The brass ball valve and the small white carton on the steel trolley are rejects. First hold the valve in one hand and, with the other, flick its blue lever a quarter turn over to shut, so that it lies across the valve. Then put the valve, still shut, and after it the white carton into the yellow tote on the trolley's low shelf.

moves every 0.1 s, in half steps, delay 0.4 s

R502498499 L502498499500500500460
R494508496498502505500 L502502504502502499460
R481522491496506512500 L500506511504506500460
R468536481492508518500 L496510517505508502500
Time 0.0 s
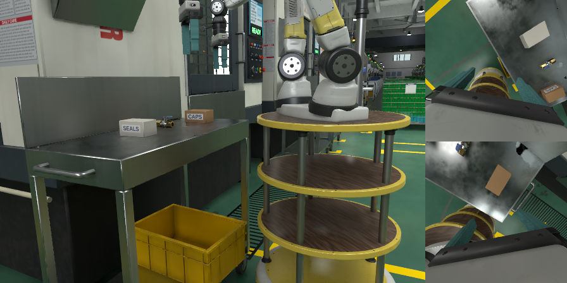C510 R511484652500600500472500596110e592389627 L482474535500600500472500596110e570398528

R455546469488510524500 L494512522507510501460
R448552463488512529500 L492516527509514501464
R445552460487512531500 L490518532511516500500
R442552459489514531500 L490518534511516500500
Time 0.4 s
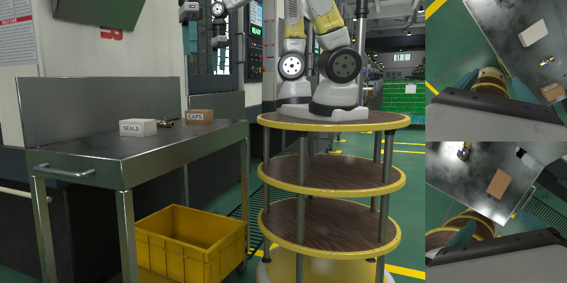C510 R509486651496600499474500597110e592389628 L482475537500600501474499596090e569398528

R438554461491516530500 L489518535513516501500
R438554461495520530500 L489520535513516501500
R439554463499524529500 L489520535512516502500
R441550457500524526500 L490518534512516502500
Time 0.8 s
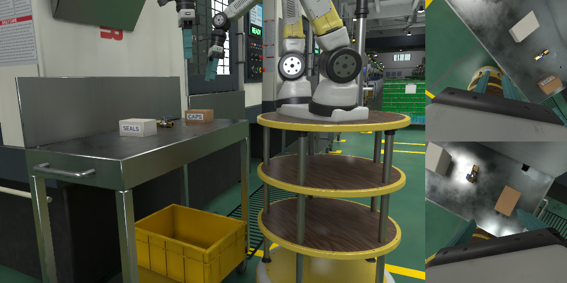C510 R496499642473596490483505598110e589390629 L479479544501600509485491598034e566400528

R441548451500524526500 L491520536513516499500
R439544443501526528500 L490520534513516499500
R442540438503526527500e400520474 L490520534512518502500
R448538437504524524500 L490518534512518502500
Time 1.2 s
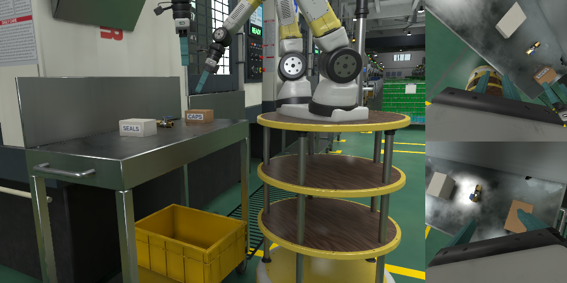C510 R482512634453588494498506600110e579390630 L476484552502598518497482598034e562402528

R456536440506524524500 L490518534512516502500
R469534446509526522500 L491516530511514500500
R479530450513526521500 L496512526509512501500
R485526454513524521500 L498510520507508501500
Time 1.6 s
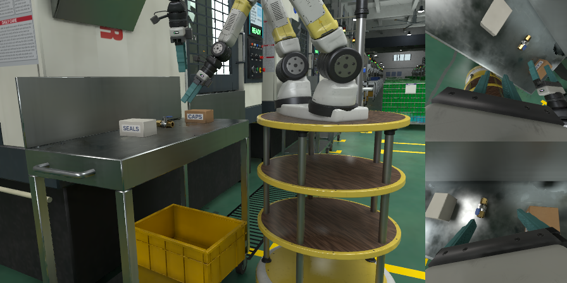C510 R468522622437577505516506599110e560394628 L473489560505596526511474596034e556406527

R492520456515524520500 L498508516506506500500
R499516461513522516500 L498504510504504500500
R502510469507516512500
R503504481503508507500
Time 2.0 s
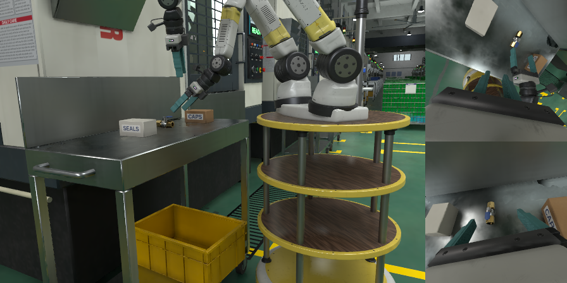C510 R461530611428566524534503594110e539402615 L471492566508594532520467592034e551409527

R503502492502502504500
hold
hold
hold
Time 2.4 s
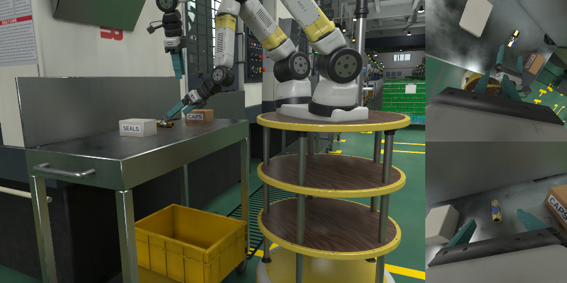C510 R461533603426555539547500588110e528411599 L470493568508593535522464591034e549411527

hold
hold
R502496499 L504498500
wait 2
R499502503500500500460
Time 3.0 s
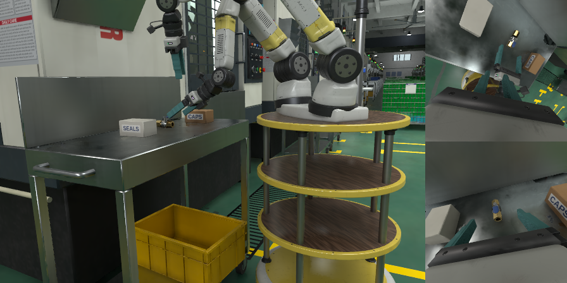C510 R461533602426554539547500588110e527412597 L470493568508593535522464591034e550411527

R487522510500500500460
R474542520500500500460
R464548523
R464542522
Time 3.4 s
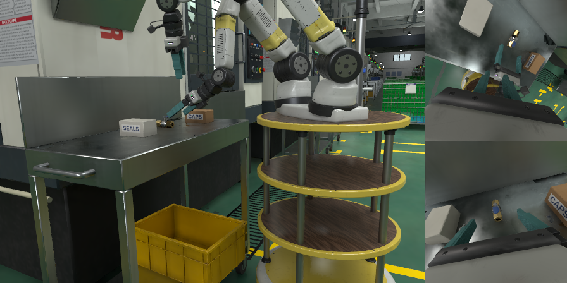C510 R461533602426555539547500588110e527412597 L471493568508593535522464591034e550410527

R476528514500500500460
R489512509500500500460
R496502502500500500460
R500498500500500500460
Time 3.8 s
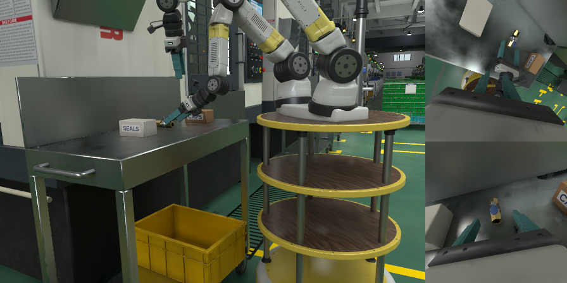C510 R454542606426555540547500588077e520418597 L470493568508593535522464591034e550410527

R502498499501500502460
R502498499501500502468
hold
hold
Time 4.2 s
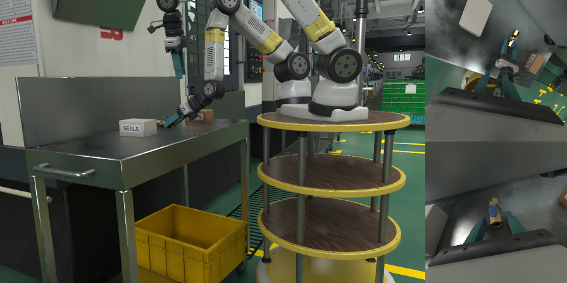C510 R451545608426555540548500588043e516422597 L471493568508593535522464591034e550410527

hold
hold
hold
hold
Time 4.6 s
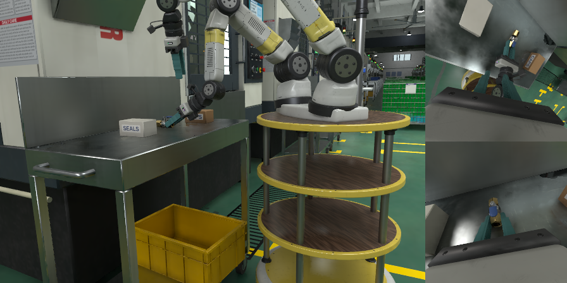C510 R451545608426554540548500588026e516422597 L470493568508593535522464591034e550410527

R504498498
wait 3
R506478498
R510456494
R518438482504496498500 L502502506
R528430469510492498500 L500506511501498502500
R536434451517488495500 L500512511503498503500
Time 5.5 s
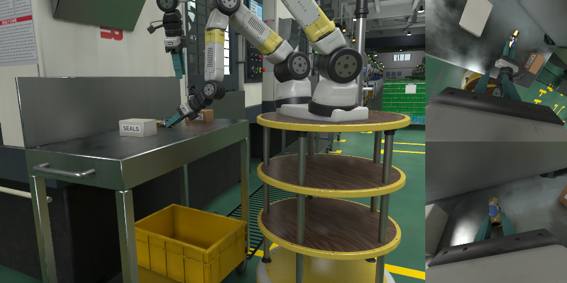C510 R451545608426554540548500588026e516422597 L470493568508593535522464591034e550410527

R541444437524486494500 L500514511503498503500
R545450431526484494500 L500518511
R545452431524482494500 L503522512
R541454433523482493500 L504520509
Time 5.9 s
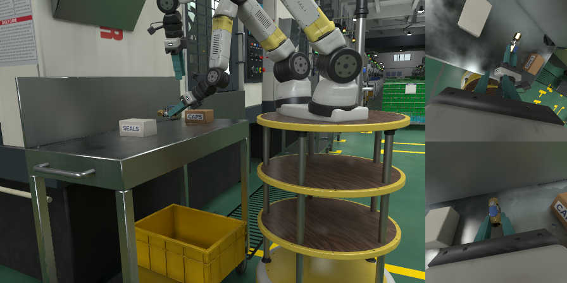C510 R456531603425554539543495590026e526413597 L470494569507593535522464591034e550411527

R539458438523484493500 L503516507
R531466450518488497500e521492487 L502512506
R522476465513490499500 L504510505
R512486482 L503506503
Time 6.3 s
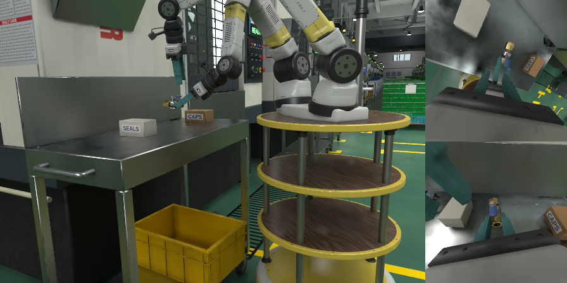C510 R466521587423551539530476592026e537406591 L470499572507593536522463590034e549411527

hold
R503498501500500500500
hold
L503500501
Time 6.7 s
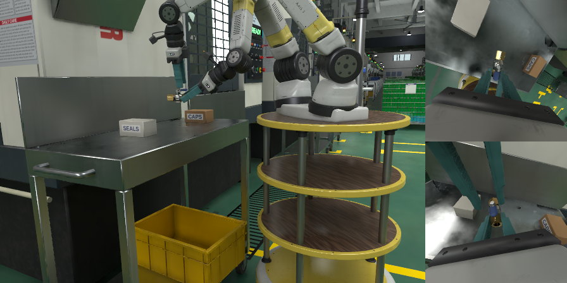C510 R471514578421549538521464591026e543403588 L470502573506593536522463590034e548412528

L504510505
L508522508
R500498500 L508526510499500498500
L506520508
L502510504
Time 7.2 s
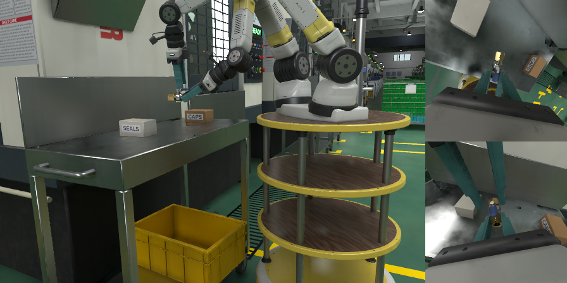C510 R472514577422549538521464591026e544403589 L470502573506593536522463590034e548412528

R503496501501500502500
hold
L503498501
R502498499 L503498501500498500466
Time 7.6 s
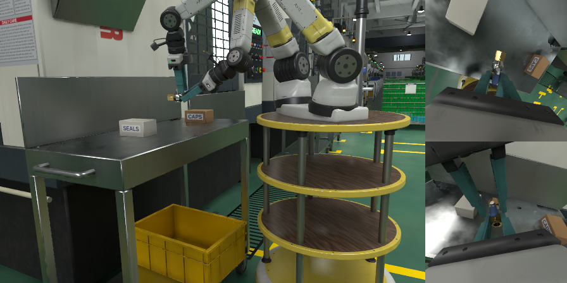C510 R471514577422549538521464591026e544403588 L471507575507593536521463591034e546413528

hold
hold
hold
hold
hold
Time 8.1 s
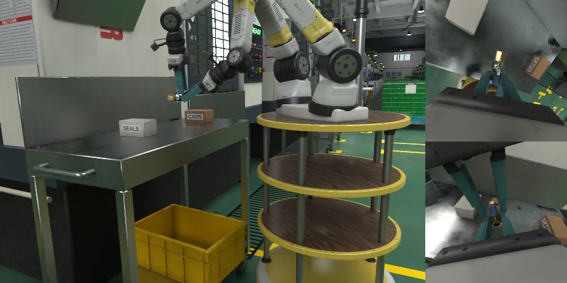C510 R471514577422549538521463591026e544403588 L471508575507593536521463591034e546413528

hold
hold
L503500501501502502500
L502500499500510504500
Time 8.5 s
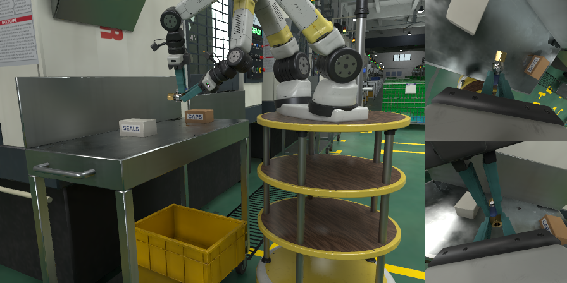C510 R471514577421549538521463591026e544403588 L471508575507593536521463591014e546413528

L502500499501522508500
L500500496504552520500
L499502492507580532500
L496504491506590536500
L494504490506592536500
R504498498499494498500 L492502492508594536500
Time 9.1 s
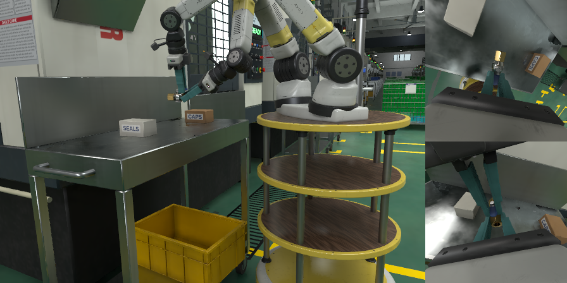C510 R471514577422548539523463590026e543403587 L471508575507593536528464589015e546413528

L491502493508594536500
R502500499497494499500 L490502496506594536500
L488500498506594536500
L487500501508594536500
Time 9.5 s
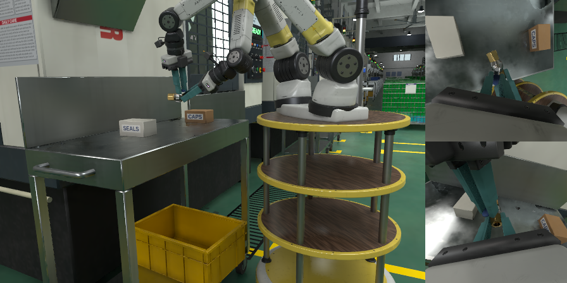C510 R472514578422548540523463590026e543403587 L470509573506593535581475553017e545416522

L489498500507588534500
L496498500505556522500
R500498500 L503498501501522508500
hold
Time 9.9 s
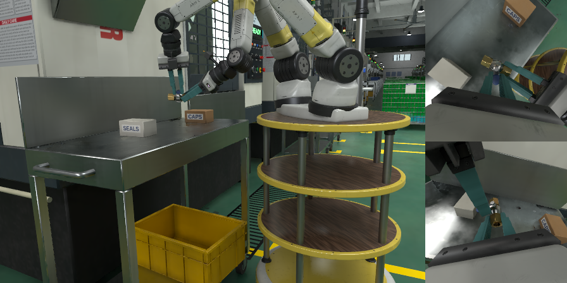C510 R472514578422549539522464591026e544403588 L467509571506593535599498487018e541421516

L504498498500506500500
hold
hold
L504498498500504500516
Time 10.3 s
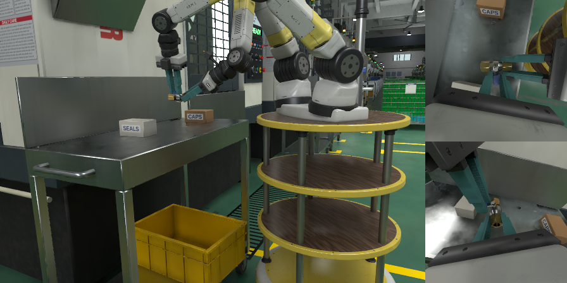C510 R472514577422549538522464591027e544403588 L465509571506593536585514450020e539424513

hold
hold
hold
L503498501
hold
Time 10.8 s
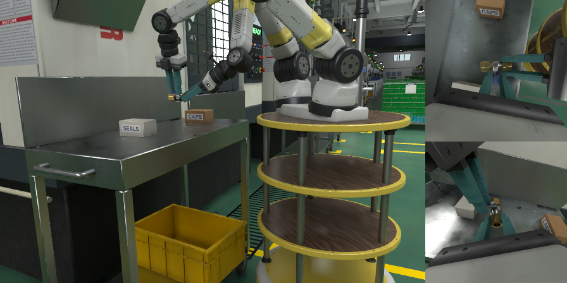C510 R472514577422549538522464591027e544403588 L465509571506593536585514450020e539424513

R503496501501500502500 L502494499
L501468487
R505500496 L498442470
R520508481500498500500 L500438444
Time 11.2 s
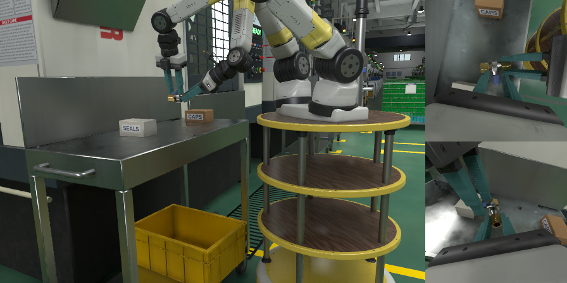C510 R472514577421550537520464591026e544403589 L465509571507593536585514448036e539425513

R539516464499494498500 L505446418
R555526445497488497500 L510462403
R567536431493484499500 L512472398
R565542423490480498500 L511478396
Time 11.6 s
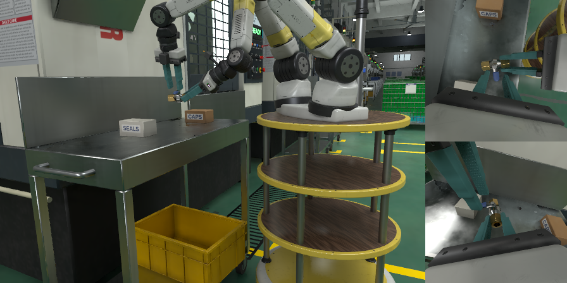C510 R472514577421549537520464591026e544403588 L464503568507593536584514448036e541423512

R561548416489474494500 L511478396
R551554414488470492500 L509478397
R540560419487468490500 L510478398
R530566427489466485500 L511480400
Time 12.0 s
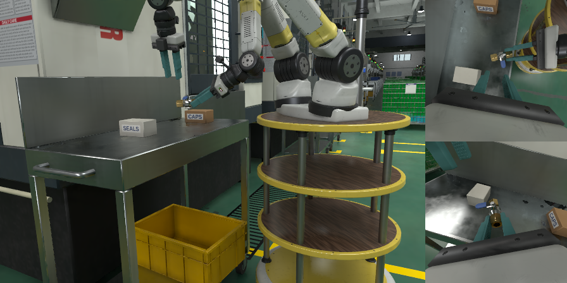C510 R483520566419551529512466593026e545405581 L466494548507593536584514448036e547420504

R524572438493466483500 L510480405
R518576449497468482500e451544486 L507484423
R514580462500468480500 L506488448
R510584476505468481500 L504494474
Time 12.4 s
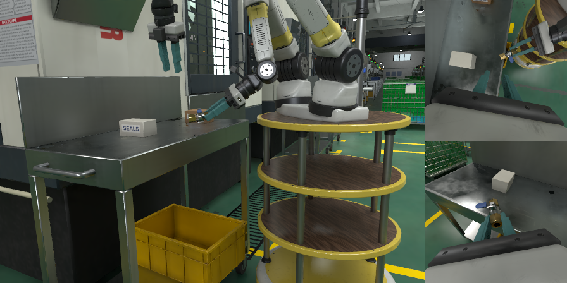C510 R494533547419558507490474596026e544410571 L467489524507593536584514448036e551421496

R508588488508468482500
R508592499510468483500
R508596510513468484500 L502498504
R507598523515470485500
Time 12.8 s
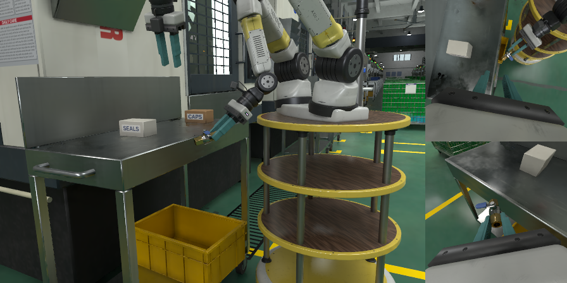C510 R498550535429569486463480591026e534419567 L469486506507593536584514448036e552423491

R507600532516470487500e441576505
R506600541518472490500e447580503
R504598550521474493500
R501594556524476494500
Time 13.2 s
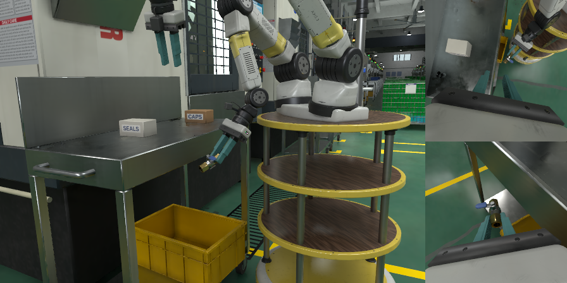C510 R500568533442578477442480579026e522432565 L469486505507593536584514448036e552424491

R497590562524478496500
R493586568525478503500
R488584570526478504500
R483580568528478506500
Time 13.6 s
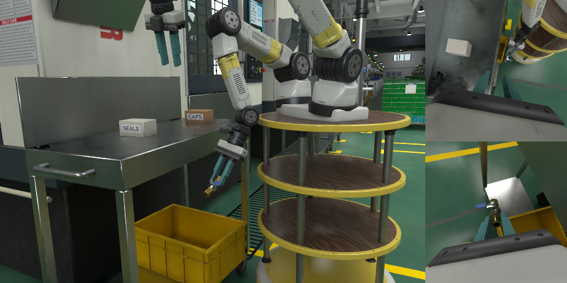C510 R501594541456587477423476559026e512450564 L469486505507593536584514448036e552424491

R478578568528476506500e504582472
R472576564526476506500e506584478
R469576556526474506500e512584476
R469576545526472504500e517586478
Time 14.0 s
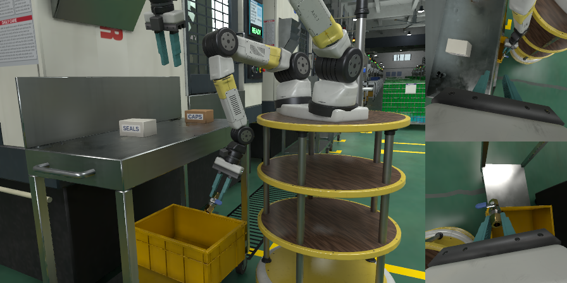C510 R499615556459590488414466539026e509467559 L469485505507593536584514448036e552424491

R469578539522472502500e519586483
R473580533521470498500e520586490
R476582525520470496500
R482582520518470492500
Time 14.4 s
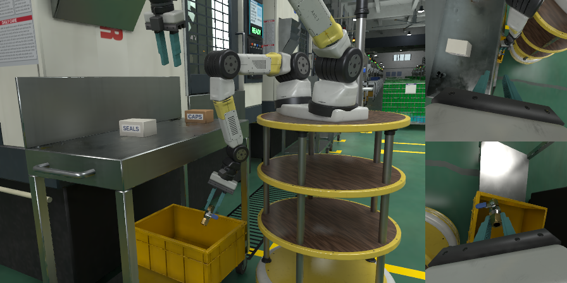C510 R493633569457590499411457513026e511486553 L469485506507593536584514448036e552424491

R489580515518468490500
R496578512517468489500
R502578510514470488500
R506574510514472486500
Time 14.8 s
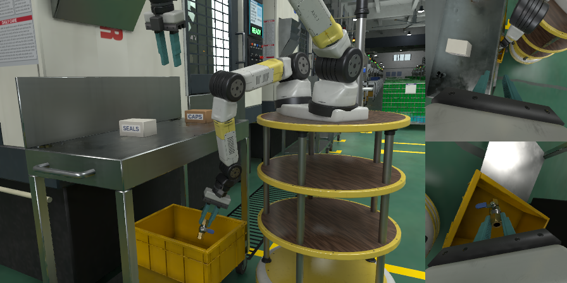C510 R486651577458590504410459485026e515505550 L469485505507593536584514448036e552424491

R508566510514472486500
R508554508512476486500
R507538506509484490500
R504518505505492496500
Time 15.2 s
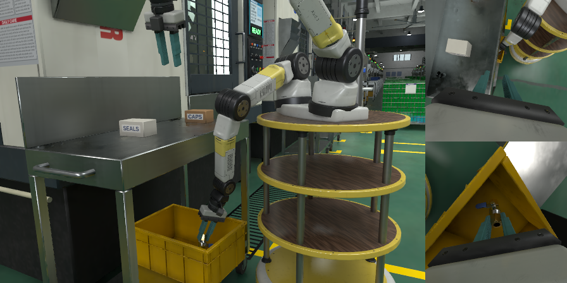C510 R485670579465593507414471459026e520522553 L469485505507593536584514448036e552424491

hold
hold
hold
hold
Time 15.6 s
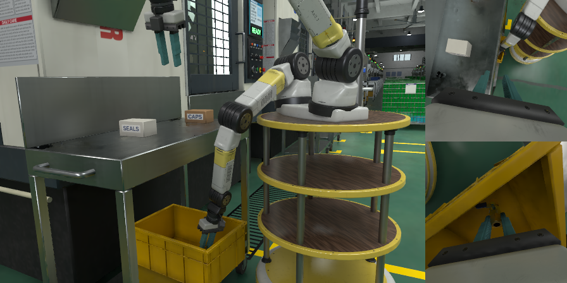C510 R486683581473596510420484442026e522533557 L469485505507593536584514448036e552424491

hold
R500498500
L502498504
R501498502499500498500
L503498503
R500498500
hold
R500500500500500500540
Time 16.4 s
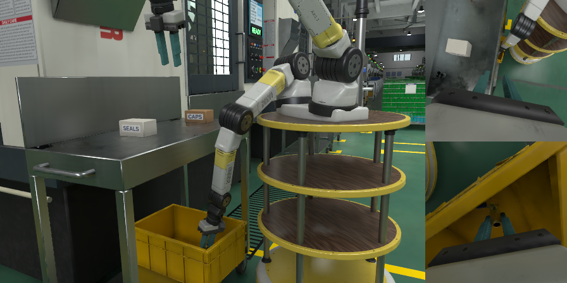C510 R486684581473596511421484441026e522534558 L469485506507593536584514448036e552424491

R500500500498500501540
R501500502498500501540
R501498502500500500540
R500498500500500500540
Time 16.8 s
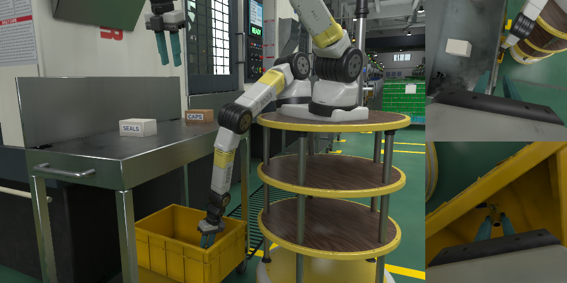C510 R486684581474596511421485441026e522534558 L469485506507593536584514448036e552424491

R502498499500500500540
R502482495499502503539
R501452487496508506500
R499426477491514510500
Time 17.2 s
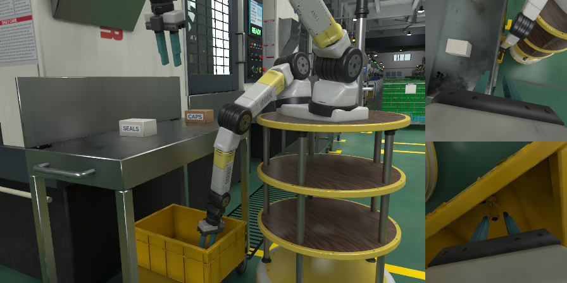C510 R486684581474596510421485441050e521534559 L469485506507593536584514448036e552424491

R502408469489520511500
R506398463487524510500e487404464
R508396458484526509500e487400473
R510398457482528510500e491402478
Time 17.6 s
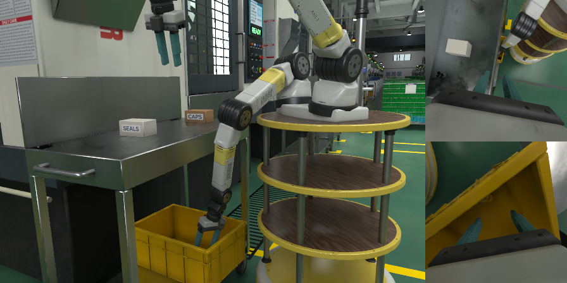C510 R486677579471595509419481445088e521529555 L469485506507593536584514448036e552424491

R515400453482530508500e495402483
R517402452481532506500e499402487
R516402450481532506500e502404490
R518402449479530507500e508406492
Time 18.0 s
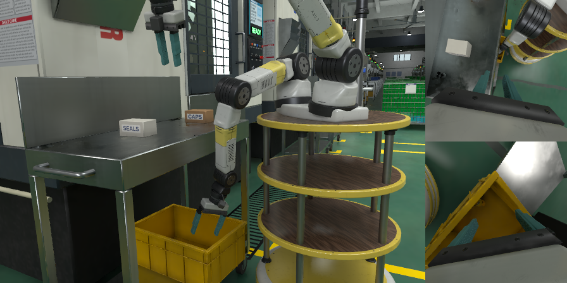C510 R488655570465594505412469463100e519509547 L469485506507593536584514448036e552424491

R520402448480530508500e513408495
R519402451480532508500e518408497
R519402451480532508500e525410498
R519402451480530508500e532412498
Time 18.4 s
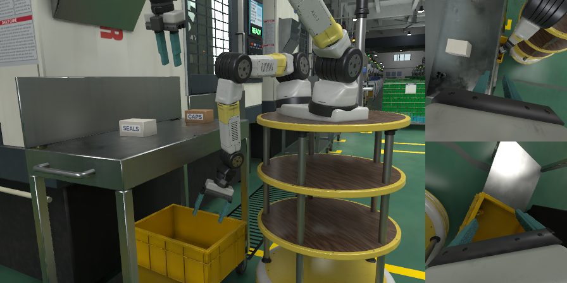C510 R491633560460592500409461490100e520487543 L469485506507593536584514448036e552424491

R518400454478530509500
R517398456477530512500
R515398459477528512500
R513398464479528513500
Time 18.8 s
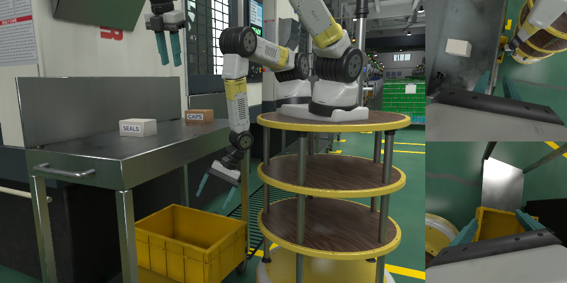C510 R495611549454589496412455518100e524466542 L469485506507593536584514448036e552424491

R511398469479528513500
R510402476478528514500
R506404482478528516500
R499410487480528515500e537442526
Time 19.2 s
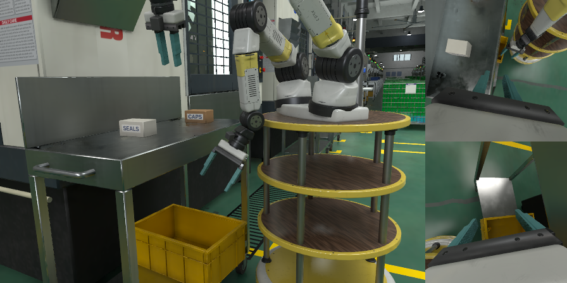C510 R499589539445583492423454544100e533446543 L469485506507593536584514448036e552424491

R491416495479528513500e528448530
R480422504479530513500e525456529
R471430508481532512500e520464526
R462438512483532511500e510474524
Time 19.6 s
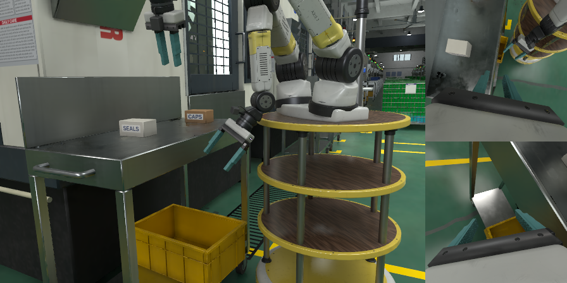C510 R501567534435576492440456567100e545429546 L469485506507593536584514448036e552424491

R453444517484532513500
R445452523483534511500
R439458525484534509500
R434464528487534510500
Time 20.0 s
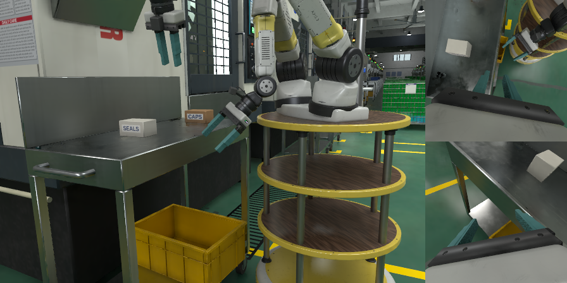C510 R495550534427569497462463585100e551419553 L469485506507593536584514448036e552424491

R432470528487534510500
R430476529486534508500
R427480533484534509500
R429482532484532509500
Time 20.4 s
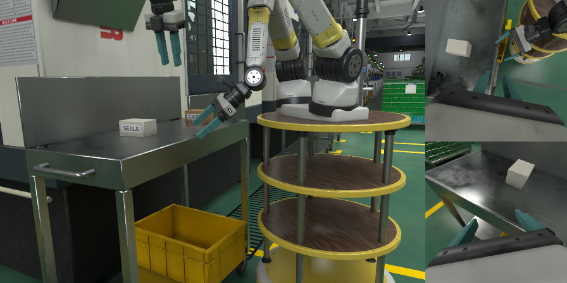C510 R482540539423563509488472595100e551415558 L469485506507593536584514448036e552424491

R429482532484532509500
R429482532486534508500
R431482531486532508500
R442482526486528508500
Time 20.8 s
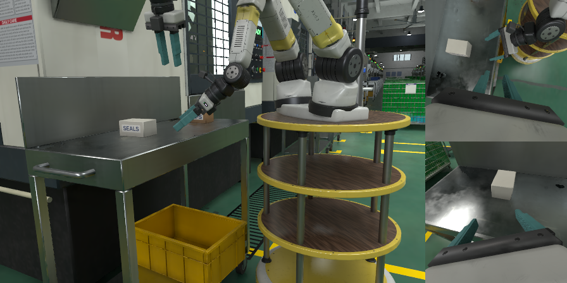C510 R466536545423560523515483597100e546416561 L469485506507593536584514448036e552424491

R456484520490522506500
R473488513493512503500
R490494506496504502500
hold
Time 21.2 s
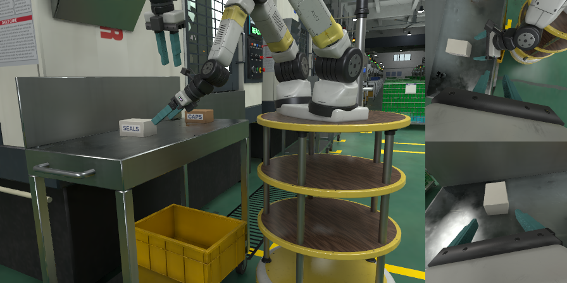C510 R450532552427559535540495592100e539419562 L469485506507593536584514448036e552424491

hold
hold
hold
hold
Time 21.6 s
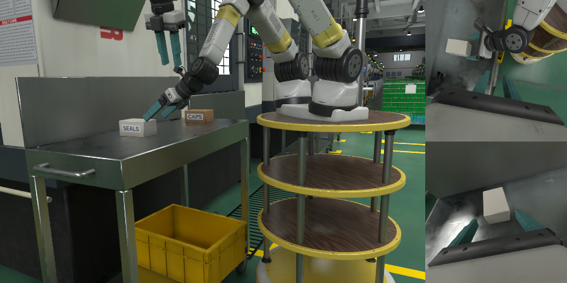C510 R445530554429559538548500588100e535421564 L469485506507593536584514448036e552424491

R502498504
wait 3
R486516512
R470534521
R460544528500502500500
R458544528
R462538524
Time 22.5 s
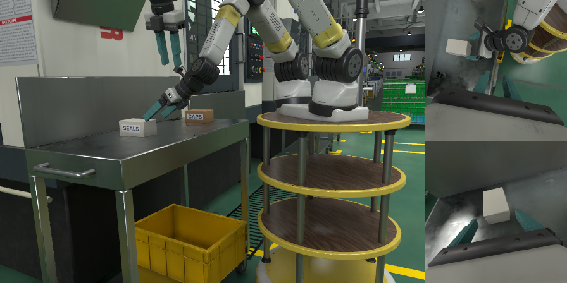C510 R445530554429559538547500588100e535421564 L469485506507593536584514448036e552424491

R473526518
R487512510
R498504505
hold
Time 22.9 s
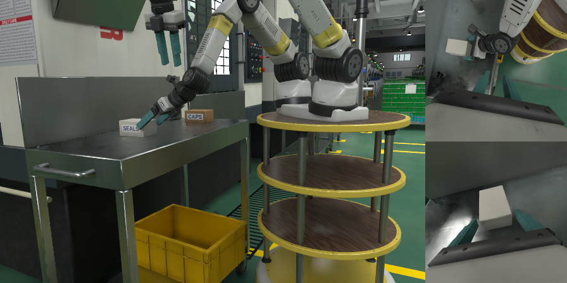C510 R437539559429559539548500588100e528428562 L469485506507593536584514448036e552424491

hold
R501498502500500500475
hold
hold
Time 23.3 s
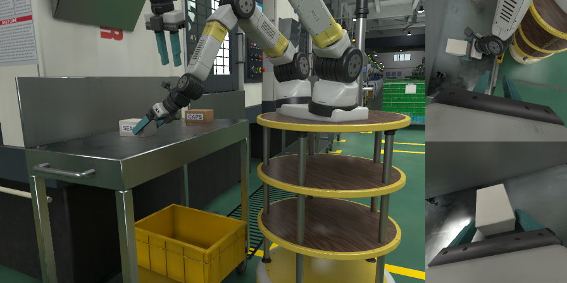C510 R433543561429559539548500588100e525431562 L469485506507593536584514448036e553423491

hold
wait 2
R503494503
R503474503
R508452503
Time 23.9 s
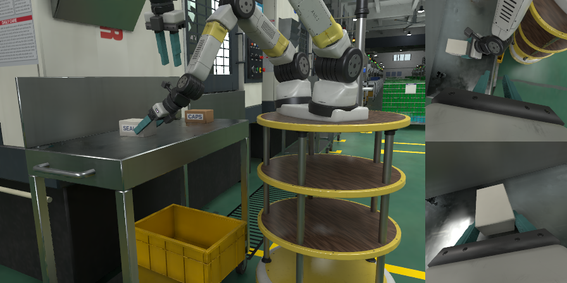C510 R433543561429559539548500588079e525431562 L469485506507593536584514448036e552424491

R534446503
R562448504
R569458504
R559472506
R534488503
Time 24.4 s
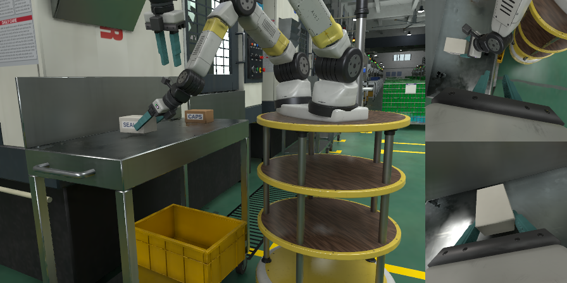C510 R433538561429559539548500588079e527428565 L469485506507593536584514448036e552424491

hold
hold
hold
R531498485504492498500
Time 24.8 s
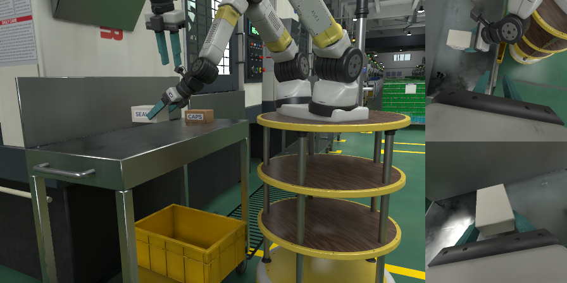C510 R447530562429559539548500588079e536417568 L469485506507593536584514448036e552424491

R560502468507482497500
R579502454509476496500
R586502447508474494500
R593502442507472495500
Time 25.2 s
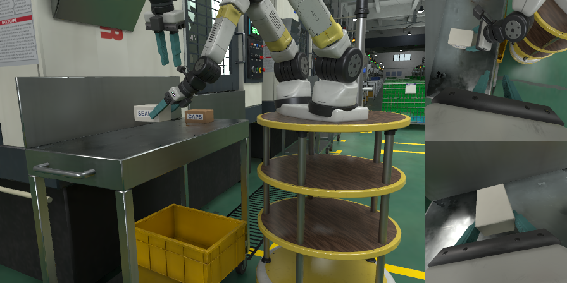C510 R448529562429559539548500588079e536417568 L469485506507593536584514448036e552424491

R593502442505470496500
R592504440505470496500
R590506441505468496500
R587512444505466496500
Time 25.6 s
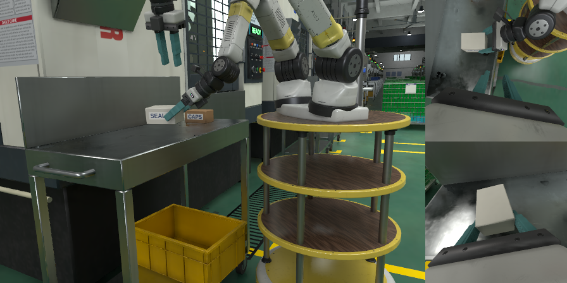C510 R464530552426560530532493594079e544413566 L469485506507593536584514448036e552424491

R583520448507464495500
R570530456508466494500
R559540465510466492500
R544552475513468490500
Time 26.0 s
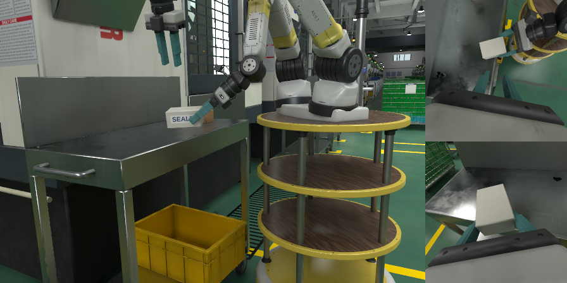C510 R484531539422561514509488599079e554410563 L469485506507593536584514448036e552424491

R531562485517468489500
R516570496517470489500
R508578508519472488500
R501584517522474486500
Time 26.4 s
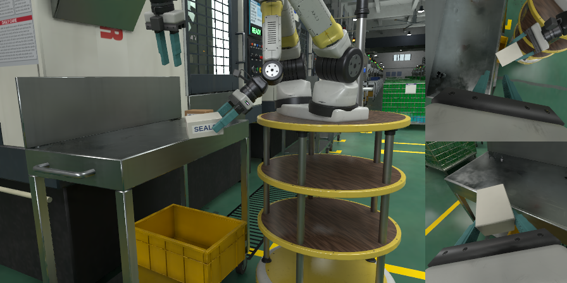C510 R499538528424565497481482597079e558411559 L469485506507593536584514448036e552424491

R496588528522476486500
R494592537522476486500
R491594547524478486500
R490592554525480487500
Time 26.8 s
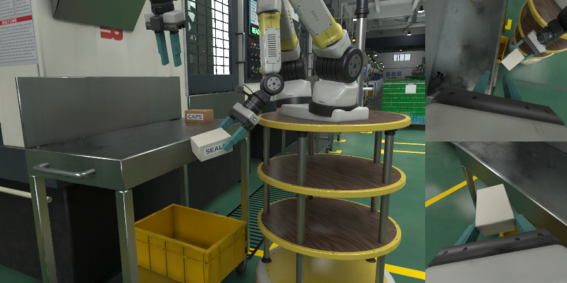C510 R504555526432573490457472586079e553419552 L469485506507593536584514448036e552424491

R492590560523480488500
R495586565521480489500
R494582570521480489500
R496580573522480491500
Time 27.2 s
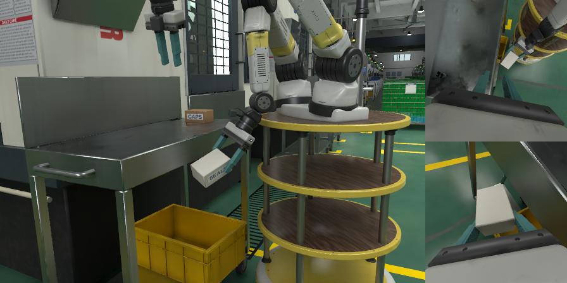C510 R502576534443582493439463570079e542432546 L469485506507593536584514448036e552424491

R497578575523480493500
R497576577523480493500
R498574579523480493500
R498572579522478495500e472586501
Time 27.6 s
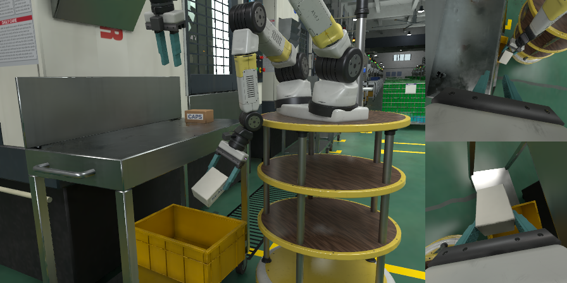C510 R500596548451587500425459552079e531449543 L469485506507593536584514448036e552424491

R496572580522478495500
R493574577522478495500
R493578572521476493500
R493582568518476492500
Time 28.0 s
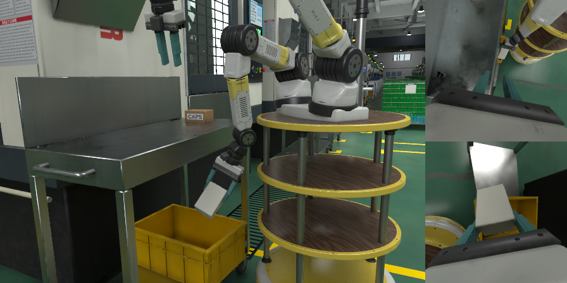C510 R499614564457590508416456532079e525467541 L469485506507593536584514448036e552424491

R494584563516476491500
R495588556515478489500
R497592551514478488500
R500594548513478484500
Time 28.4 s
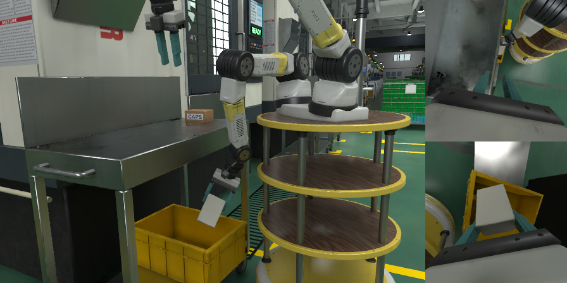C510 R498631581459590516410457508079e521487542 L469485506507593536584514448036e552424491

R505596543512480482500
R509594537510480483500
R512588534509480481500
R513570525506486484500
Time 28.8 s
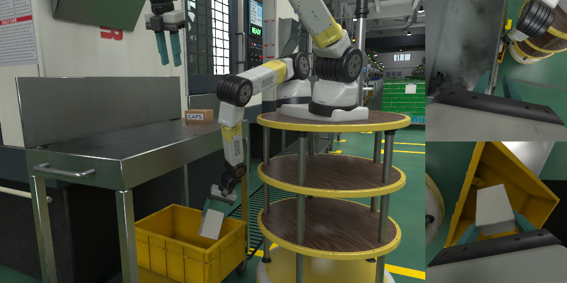C510 R496652594463591520407465487079e520509546 L469485506507593536584514448036e552424491

R510548518504490490500
R506522508502494495500
R503504503
hold
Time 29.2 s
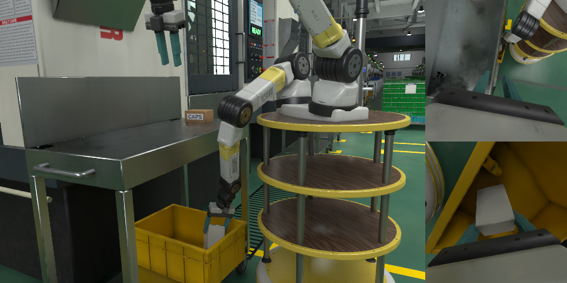C510 R498674603474594524407481470079e521528555 L469485506507593536584514448036e552424491

R500498500
R499498498500500500521
R500498500
hold
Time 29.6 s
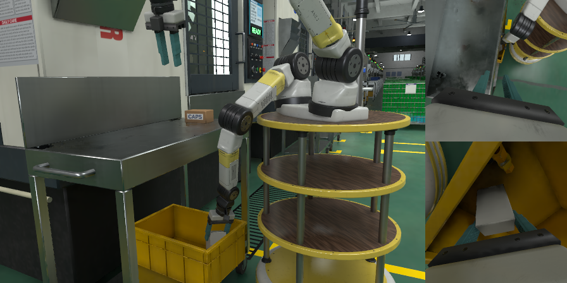C510 R499681605477594525407487465079e522534558 L469485506507593536584514448036e552424491

hold
R502496499
R499478492498504505500
R494456485494510511500e489462483
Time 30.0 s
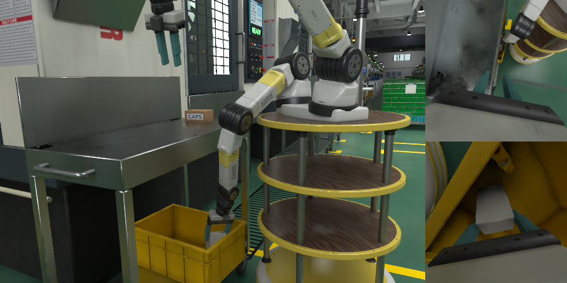C510 R499681605477594525407487465095e522534558 L469485506507593536584514448036e552424491

R490434480493514514500
R487422475492516516500
R491416469490516517500
R495416467490518517500
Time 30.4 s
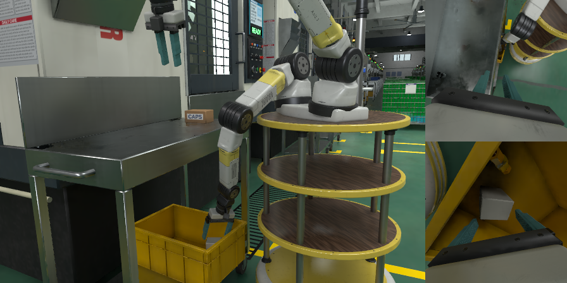C510 R498677604475594524407484467100e522532557 L469485506507593536584514448036e552424491

R499418466491518515500
R501424467490516513500
R501438471491514510500
R502456478494510507500e495456493
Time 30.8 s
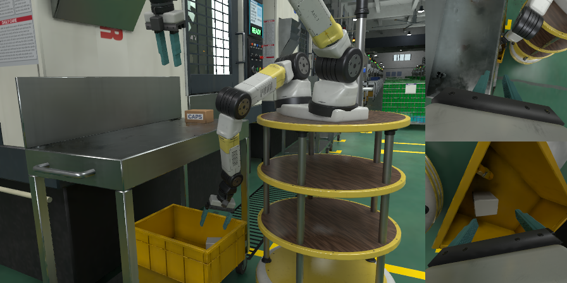C510 R497662599468592521406472478100e520518550 L469485506507593536584514448036e552424491

R502476488497506503500e494476500
R502492499498502501500e498494501
hold
R501500502
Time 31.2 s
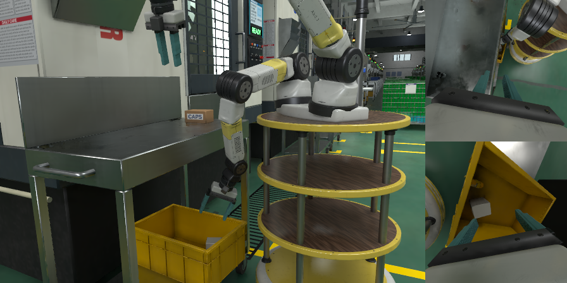C510 R496645591461590519408461493100e520503544 L469485506507593536584514448036e552424491

hold
hold
hold
hold
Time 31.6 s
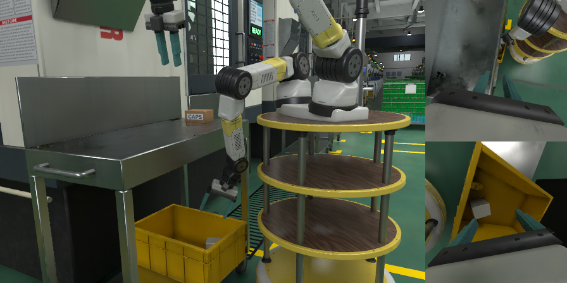C510 R497643590460590519408461495100e520500544 L469485506507593536584514448036e552424491

hold
hold
hold
hold
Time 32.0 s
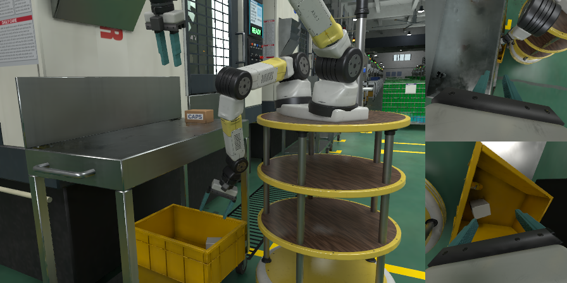C510 R497643590460590519408461495100e520500544 L469485506507593536584514448036e552424491

hold
hold
hold
hold
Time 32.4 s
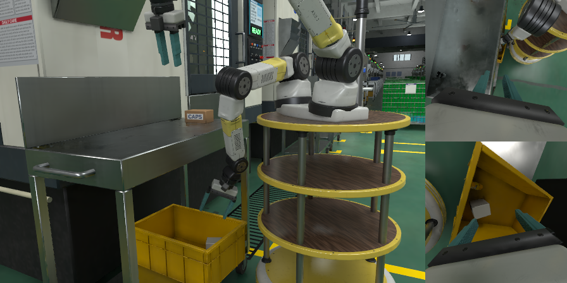C510 R497643590461590519408461495100e520500544 L469485506507593536584514448036e552424491

done
